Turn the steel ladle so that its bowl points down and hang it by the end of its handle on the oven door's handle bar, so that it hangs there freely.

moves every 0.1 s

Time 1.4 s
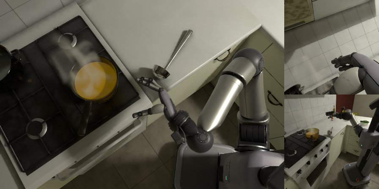C574 R498651293403520513509481598080t513490603i518589604m503590605r489590602e583658323

R500499499
Rt500499500i500502500
Rt500493497i500508496m500505498r500502499
Rt500486493i500515492m500511494r500508496
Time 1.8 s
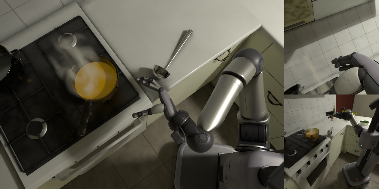C574 R498651293403520513509481598080t513488603i518590604m503590605r489590602e583658323

R500500498t499483489i500519487m500518488r500512493
Rt498485488i500515489m500513490r500518487
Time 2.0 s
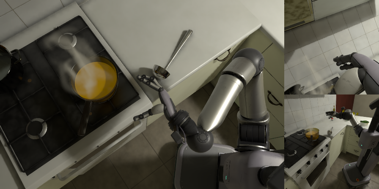C574 R498651293403520513509481598080t512478598i518601599m503599600r489597599e583658323

Rt499492492i500510491m500509492
Rt501496495m500506495
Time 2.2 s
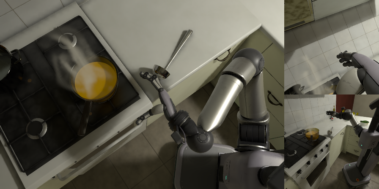C574 R498651293403520513509481598080t511470591i518608592m503607594r489607591e583658323

Rr500504497
Rt501500500i500498501m500501500r500500501
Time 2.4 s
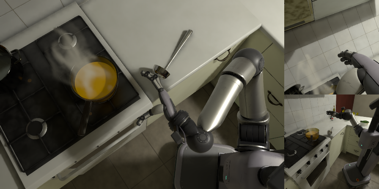C574 R498651293403520513509481598080t512469589i518610590m503610591r489610588e583658323

R503502505500498498500t500504504i500493505m500495504r500495504
R507505515499494496500
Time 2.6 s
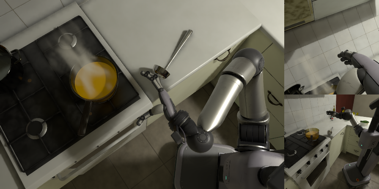C574 R498651293403520512508481598080t513470590i518608592m503609592r489609590e583658323

R513511528498489493500t500504504i500495504m500495504r500494504
R519517538498485490500i500495504m500495504r500495504e532545546
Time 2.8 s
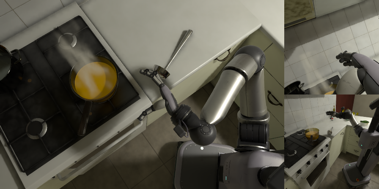C574 R500653297403524507502482598080t512473593i518604595m503605595r489605592e587662329

R523523543499483488500e535559549
R525528546501482487500t500502501m500497502e536570545
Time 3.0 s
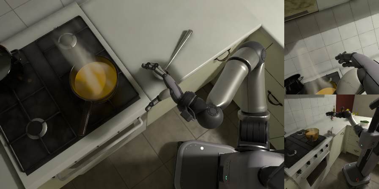C574 R504657305405531496491483598080t513474594i518601597m503603598r489602595e593672338

R525531546503483487500t500503502i500499500e538571535
R525534545505484486500t500503502
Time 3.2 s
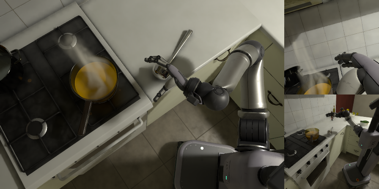C574 R509662313408538487479483596080t513475595i518600598m503601598r489602595e599684345

R523536543507485486500t500501500i500499500m500499500
R521538541508485485500t500505502i500496502m500497501
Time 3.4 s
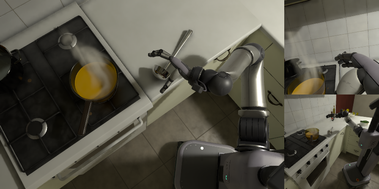C574 R513669321413546480469482593080t513477596i518600597m503601598r489602595e606695348

R519539539508485485500t500501500i500501500m500499500
R517539537508485486500t500506503i500498501m500498501
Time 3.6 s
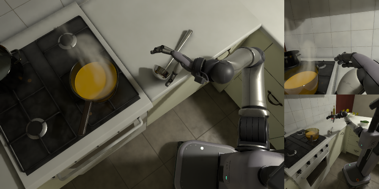C574 R517676328420554475459481589080t512480597i518598598m503600599r489602595e611705349

R516539535507484487500t500499500i500502499m500501500
R515539533507483487500t500498500
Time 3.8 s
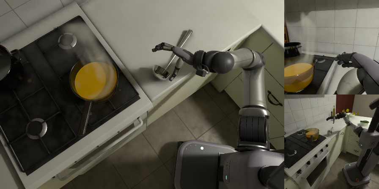C574 R520683334427562470449480584080t512481598i518598598m503599599r489602595e615712348

R515538533507482488500i500502499
R515538532507482489500m500501500
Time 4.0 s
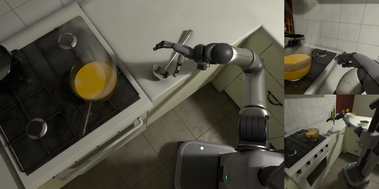C574 R523690340435568466439481577080t512479597i518600598m503600599r489602595e618718347

R515538532507481492500
R515538531507480493500
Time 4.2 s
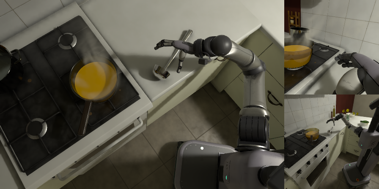C574 R526697345443573462430482569080t512478597i518600597m503601599r489602595e621723346

R514534528506481495500
R512527523505485497500
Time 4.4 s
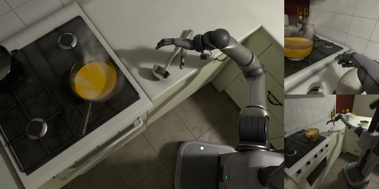C574 R528703351451576458422482560080t512478597i518600597m503601599r489602595e622726344

R508517515504490499500
R504509507
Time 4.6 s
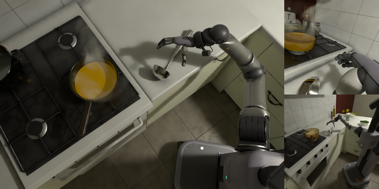C574 R530707354454577456418482553080t512478597i518600597m503601599r489602595e623728344

R501503501501498500500
R500500499
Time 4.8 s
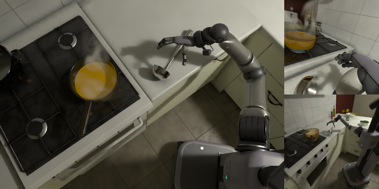C574 R531708355455578456417481552080t512478597i518600597m503601599r489602595e623728343

hold
hold
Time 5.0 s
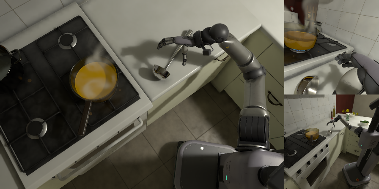C574 R531708355455578456417481552080t512478597i518600597m503601599r489602595e623728343

hold
hold
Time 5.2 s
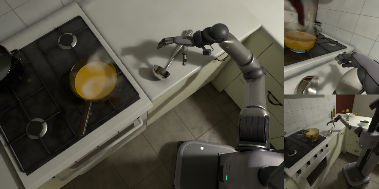C574 R531708355455578456417481552080t512478597i518600597m503601599r489602595e623728343

R499498498
hold
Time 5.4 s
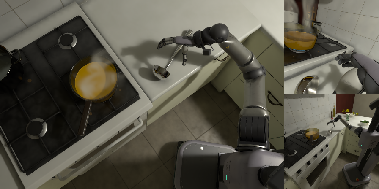C574 R531708355455578456417481552080t512478597i518600597m503601599r489602595e623728343

hold
hold
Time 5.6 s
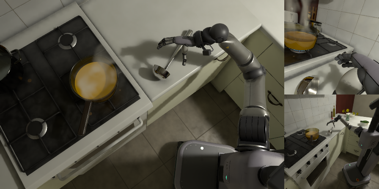C574 R531708354455578456417481552080t512478597i518600597m503601599r489602595e623728343

R499501499m500499501r500499501
R497511497t500503501m500499500r500496502
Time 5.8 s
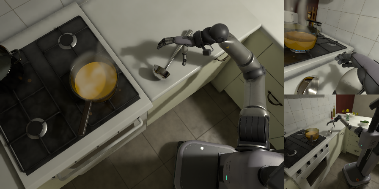C574 R531708354455578456417481552080t512478597i518600597m503601599r489602596e623728343

R494523495t500508504i500496502m500497501
R490533491t500502501i500497502m500497501
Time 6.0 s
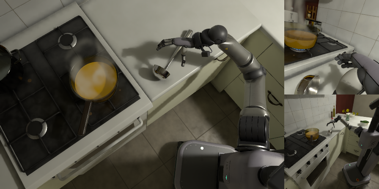C574 R530711354455578456417481552080t512481598i518600598m503600599r490599597e624730343

R486538487t500505502i500498501
R484540484t501514504i500493502m500495501
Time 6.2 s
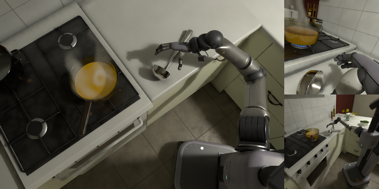C574 R528718352455578456417481552080t512483599i518597599m503598600r490598597e625732341

R484538483t500498500i500500501m500500501
R487530485t500501500i500499501m500499500
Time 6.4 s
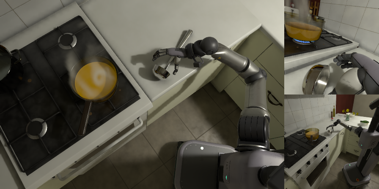C574 R525725349455578456417481552080t513490602i518594600m503596601r490598597e626734340

R491520490t500507502i500495502m500497501
R495510494t500496498i500501500m500501500
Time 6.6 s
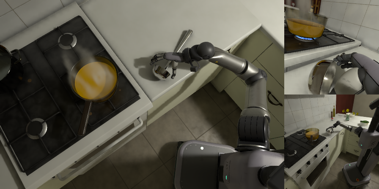C574 R523729347455578456417481552080t513488601i518594601m503596601r490598597e627734340

Ri500503499
hold
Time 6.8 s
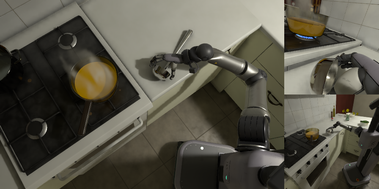C574 R522730347455578456417481552080t513486601i518596601m503596601r490598597e627735340

hold
Rt500503502i500495503m500496503r500497502
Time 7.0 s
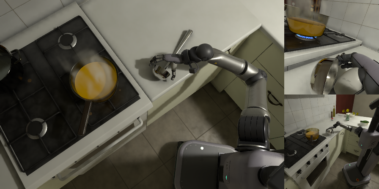C574 R522730347455578456417481552080t513483599i518597600m503597601r490598597e627735340

Rt500512505i500487505m500488504r500489505
Ri500487505m500488504
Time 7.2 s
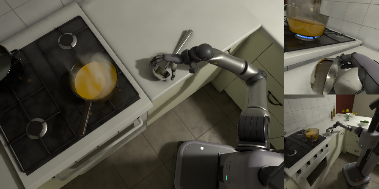C574 R523730347455578456417481552080t513486601i518593602m503593603r490595599e627735340

Rt500511503i500488503m500488502r500490503
Rt500504501i500505499r500493501
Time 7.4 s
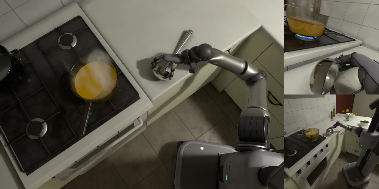C574 R523730347455578456417481552080t513492604i518586605m503585605r490587602e627735340

R499500499t500493497m500494500r500495500
Rt500493498i500495501m500499500r500493500
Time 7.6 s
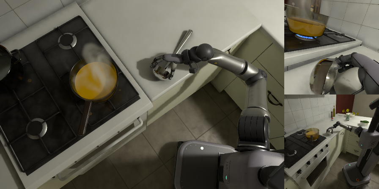C574 R522730347455578456417481552080t513492603i518591604m503583605r490583602e627735340

Rt500507501i500485503m500497500r500494500
Rt501522503i500479503m500494500r500497500
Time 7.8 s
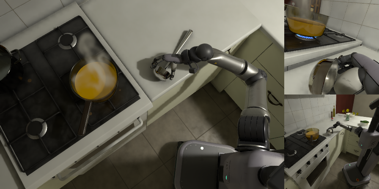C574 R522730347455578456417481552080t512489602i518584605m503581605r490579602e627735340

Rt501531502i499479501m500491500r500498500
R500499499
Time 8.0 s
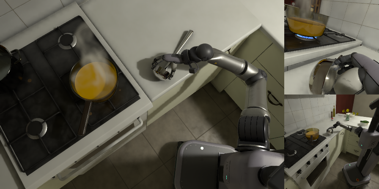C574 R522730347455578456417481552073t513495604i518581606m503580605r490578602e627735340

R500494499t500532503i499475499m500484499r500492500
R500487499t500529503i499477499r500491500
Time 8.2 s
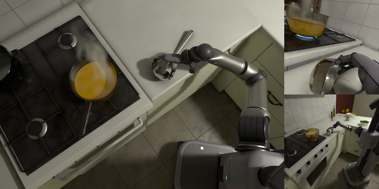C574 R522730347455578456417481552073t513494604i518580605m503580605r489577602e627734340

R499475499t500528503i499478499m501485499r500493500
R499469499t501534503r500499500
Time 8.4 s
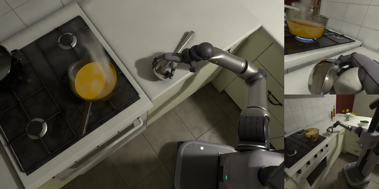C574 R522726347455578456417481552074t512491604i517577605m503579605r489572602e626733341

R500474499t501536502i500480499r500499500
hold
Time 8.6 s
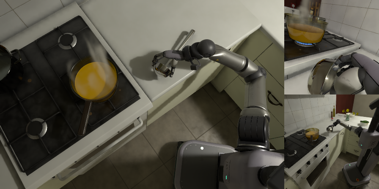C574 R522721347455578456417481552074t513491604i517578605m503579605r489573602e625731342

Ri500479499
hold
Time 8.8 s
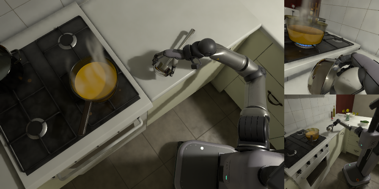C574 R523720347455578456417481552074t513492604i518579605m504579605r489573602e624731342

hold
R496493486505500497500t500535502i499477499r501498500
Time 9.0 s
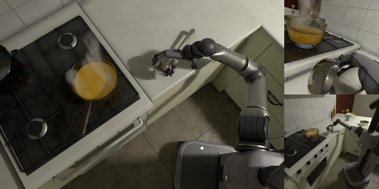C574 R522720347455578456417481552074t513493604i518579605m504579605r489573602e624731342

R492487470510500495500
R488483453515499492500
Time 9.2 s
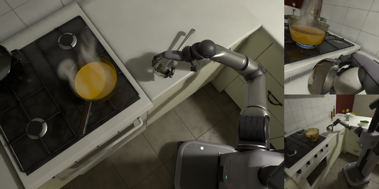C574 R521718343457581459416481551074t513492604i518579605m504579605r489573602e623728343

R487483443518498490500
R487487438520497489500
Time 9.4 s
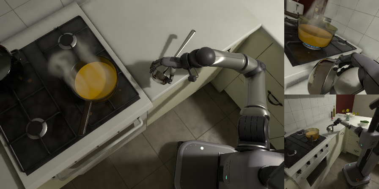C574 R519716334462587468415481548074t513492604i518579605m504579605r489573602e620722346

R487492437520496489500
R487500437519495489500
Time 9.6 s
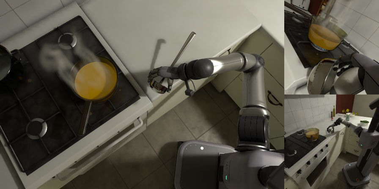C574 R517714323469592478412481544074t513492604i518579605m504579605r489573602e614713348

R488506437519494490500
R489513438519492490500
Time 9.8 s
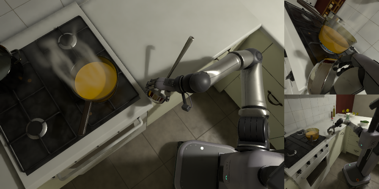C574 R515715313475596488410482539074t513492604i518579605m504579605r489573602e607703349

R489519440519491490500t499534502
R490527442518490490500
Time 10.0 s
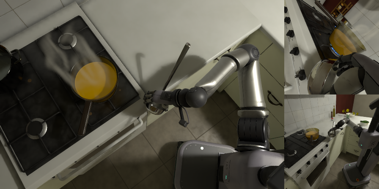C574 R514718303482598498407483532074t513492604i518579605m504579605r489573602e598692347

R491533444518489490500
R492539446517487491500
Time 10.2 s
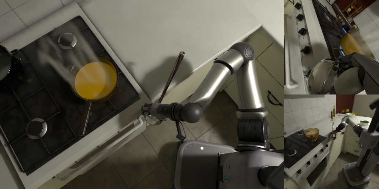C574 R512724293487599508404486525074t513492604i518579605m504579605r489573602e589684343

R492544449517486491500e439474465
R492550453516486492500
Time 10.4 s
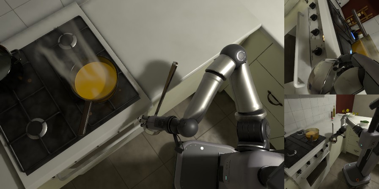C574 R511732285492598517402489515074t513492604i518579605m504579605r489573602e578678337

R493553457515486493500
R493556462514485495500
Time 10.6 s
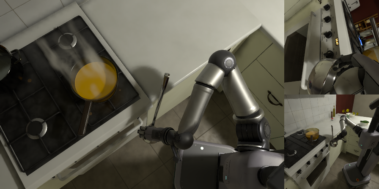C574 R510741277494596526400493506074t513492604i518579605m504579605r489573602e567676329

R494558466514484496500
R494560470513484496500e452520461
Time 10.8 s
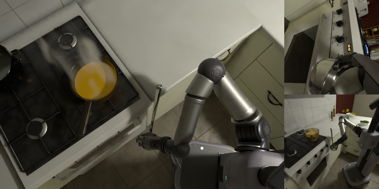C574 R508751271494594534400495496074t513492604i518579605m504579605r489573602e558677322

R494561474513484497500e456527462
R494563478512484498500e461532463
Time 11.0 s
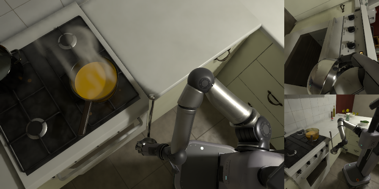C574 R507762267493591540401498487074t513492604i518579605m504579605r489573602e550682315

R494564481512484499500e466536463
R493565484512484500500e471539466
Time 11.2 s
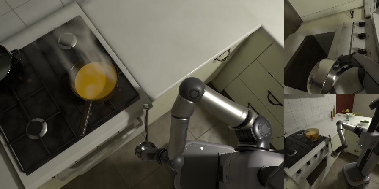C574 R506773264490588546403500477074t513492604i518579605m504579605r489573602e544688309

R493565488512483501500e476543467
R493566492512483501500e481543470
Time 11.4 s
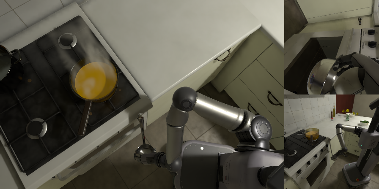C574 R504785262485584551405502468074t513492604i518579605m504579605r489573602e539695303

R492566495512483502500t498533502i500476499m499486498e486547472
R492566498511483503500
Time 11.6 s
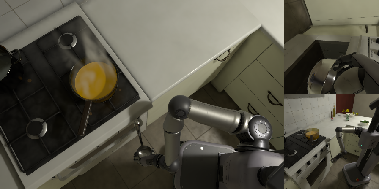C574 R503796261479580555409504458074t513492604i518579605m504579605r490573602e536703297

R491565501511483504500
R490564505511483504500
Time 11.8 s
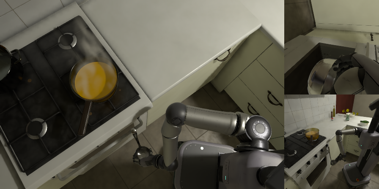C574 R501808261471576558414505450074t512492604i518579605m503579605r490573602e535712293

R490564508511483505500
R489564511511483506500e510556483
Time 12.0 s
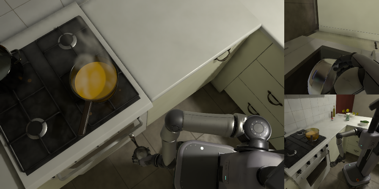C574 R499819262463571560419507442074t512492604i518579605m503579605r490573602e535720289

R489563513511483507500e516558486
R490553514509486506500
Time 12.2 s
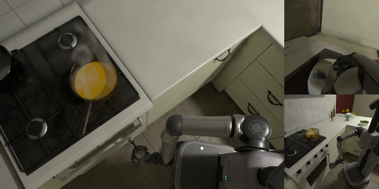C574 R496830264454566560425508434074t512492604i518579605m503579605r490573602e537730286

R493540512507489505500t500532503i499476499
R495522508504494503500
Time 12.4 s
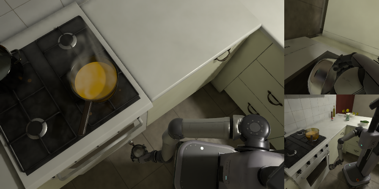C574 R494838267448561559430509429074t512492604i518579605m503579605r490573602e540738284

R498510503502497502500
R499502501
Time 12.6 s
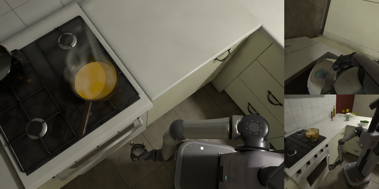C574 R494841267445559559432509428075t511491604i518578605m503579605r490573602e541741284

hold
hold
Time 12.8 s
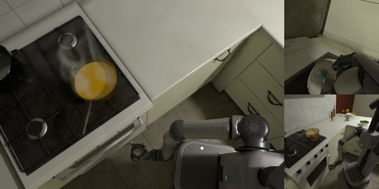C574 R494841267445559559432509427075t511491604i518578605m503579605r490573602e542741284

Rt501532503i499477499m500486499r501499500
hold
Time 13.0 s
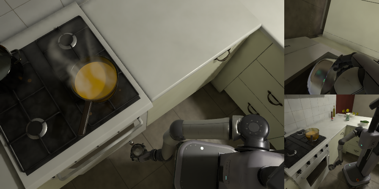C574 R494841268445559559432509427075t512491604i518578605m503579605r490573602e542741284

R501499501
hold
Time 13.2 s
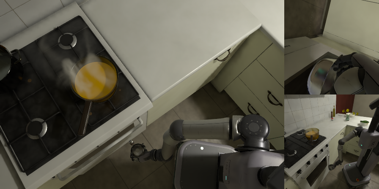C574 R494841268445559559432509427075t512491604i518578605m503579605r490573602e542741284

hold
hold
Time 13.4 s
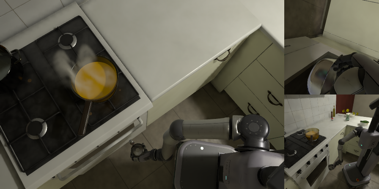C574 R494841268445559559432509427075t512491604i518578605m503579605r490573602e542741284

R492499508500500501500
R484499517500501502500
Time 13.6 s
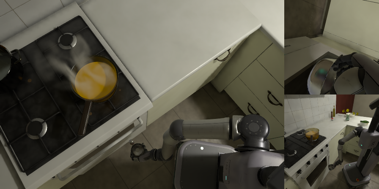C574 R493841268445559559432509427075t512491604i518578605m503579605r490573602e542741284

R479499525501501502500
R479500527502500502500
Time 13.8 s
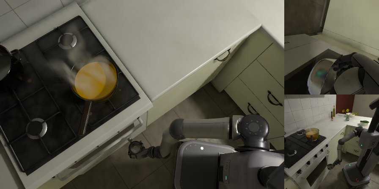C574 R489841273445558559431508428075t512491604i518578605m503579605r490573602e542741285

R483502523
R488506517
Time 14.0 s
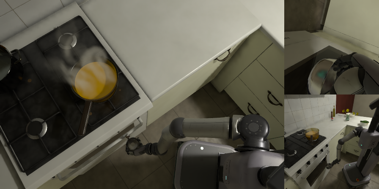C574 R486841277444557560431508428075t512491604i518578605m503579605r490573602e542742286

R494511510
R496515506
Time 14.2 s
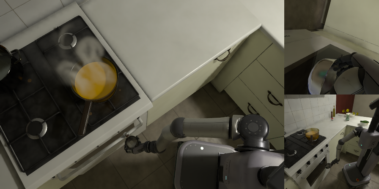C574 R484843280444557560431508428075t512491604i518578605m503579605r490572602e544744287

R497517504501500501500
R497516504
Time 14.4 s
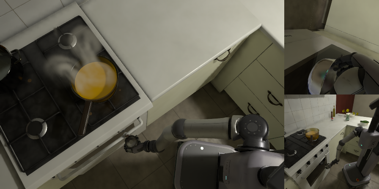C574 R484846280444557560431508428075t512491604i518578605m503579605r490572602e546748285

R498512504
R498508503501500501500
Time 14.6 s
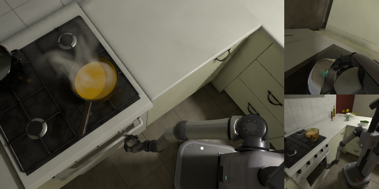C574 R483849281444556561431508428075t512491604i518578605m503579605r490572602e548751284

R499504501
hold
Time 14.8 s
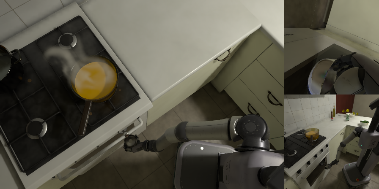C574 R483850282443555561431508428075t513491604i518578605m503579605r490572602e549753284

hold
hold
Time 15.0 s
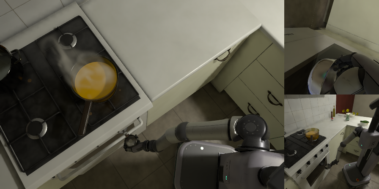C574 R483850282443555562430509429075t513491604i518578605m503579605r489572602e550753283

Rt500523503i499482500m500490499r500499500
R501500499t500507502i500494501m500497500r500499500
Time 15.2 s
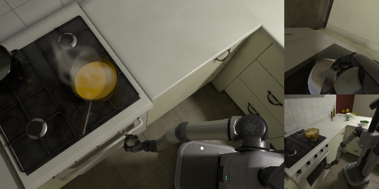C574 R483850282443555562430508429075t513491604i518578605m503579605r489572602e550753283

R501499498t500499500i500501500m500501500r500501500
R501498498t500498499i500502500m500502500r500503500
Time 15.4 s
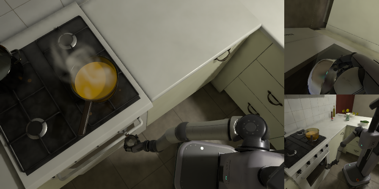C574 R483850282443555561431509428078t512488603i517579605m503579605r489572602e549753283

Rt500498498i500503500m500504500r500505500
R501498499t500496498i500504500m500504500r500506500
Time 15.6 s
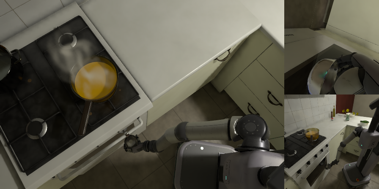C574 R483850281443555561431509428080t513488602i518581605m503581605r489574602e549753284

R501498499t500490494i500516495m500516496r501518498
R502497498t500487492i500519492m500519493r501524494
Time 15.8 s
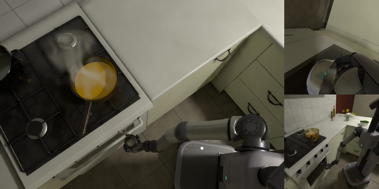C574 R483849281443555561431509428080t513484601i518586604m503586605r489580602e549752284

R504496495t499491494i500515493
R509493490t500498498i500507496r500511495
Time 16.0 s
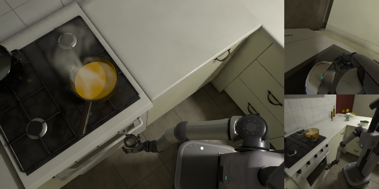C574 R484849281443555561431509428080t512475595i518599599m503599600r490597598e548751284

R518486480t500503502m501502499r500505497
R527479469
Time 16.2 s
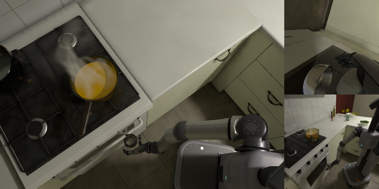C574 R486847278443555561431508428080t512477596i518601597m503601598r490600596e546749284

R534475460e484475497
R537475456e488480494
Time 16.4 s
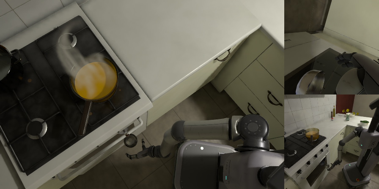C574 R492843271443555561431508428080t512479597i518601597m504601599r490601595e543744283

R536477457
R531481462
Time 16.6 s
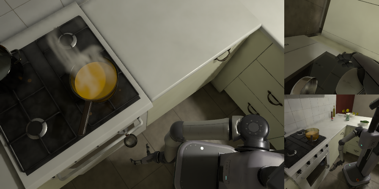C574 R498839264443555561431508428080t512479597i518601597m504601599r490602595e542741282

R521488474
hold
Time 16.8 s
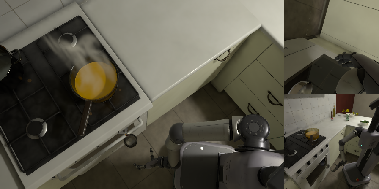C574 R503836258443555561431508428080t512479597i518601597m504601599r490602595e541740280

hold
hold
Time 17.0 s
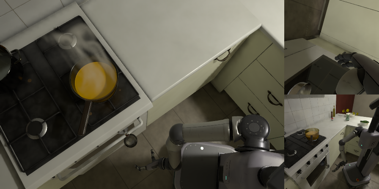C574 R504836257443555561431508428080t512479597i518601597m504601599r490602595e541740279

R501500500
hold
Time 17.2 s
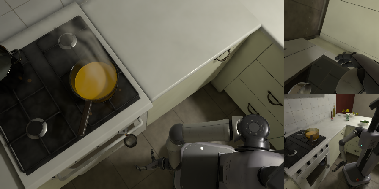C574 R504836257443555561431508428080t512479597i518601597m504601599r490602595e541740279

hold
hold
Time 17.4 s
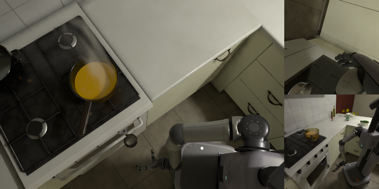C574 R504836257443555561431508428080t512479597i518601597m504601599r490602595e541740279

hold
hold
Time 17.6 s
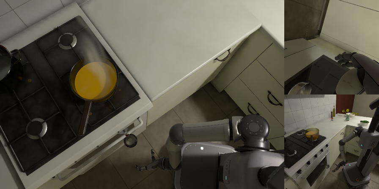C574 R504836257443555561431509428080t512479597i518601597m504601599r490602595e541740279

hold
hold
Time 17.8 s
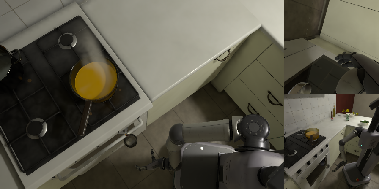C574 R504836257443555561431509428080t512479597i518601597m504601599r490602595e541740279

hold
hold
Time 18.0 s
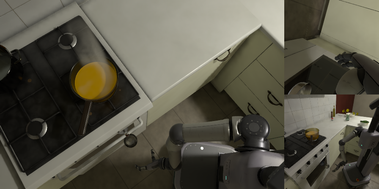C574 R504836257443555561431509428080t512479597i518601597m504601599r490602595e541740279

hold
hold
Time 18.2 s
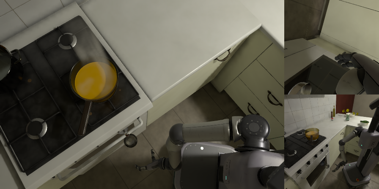C574 R504836257443555561431509428080t512479597i518601597m504601599r490602595e541740279

hold
hold
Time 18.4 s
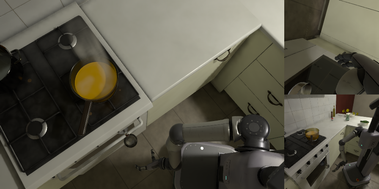C574 R504836257443555561431509428080t512479597i518601597m504601599r490602595e541740279

done
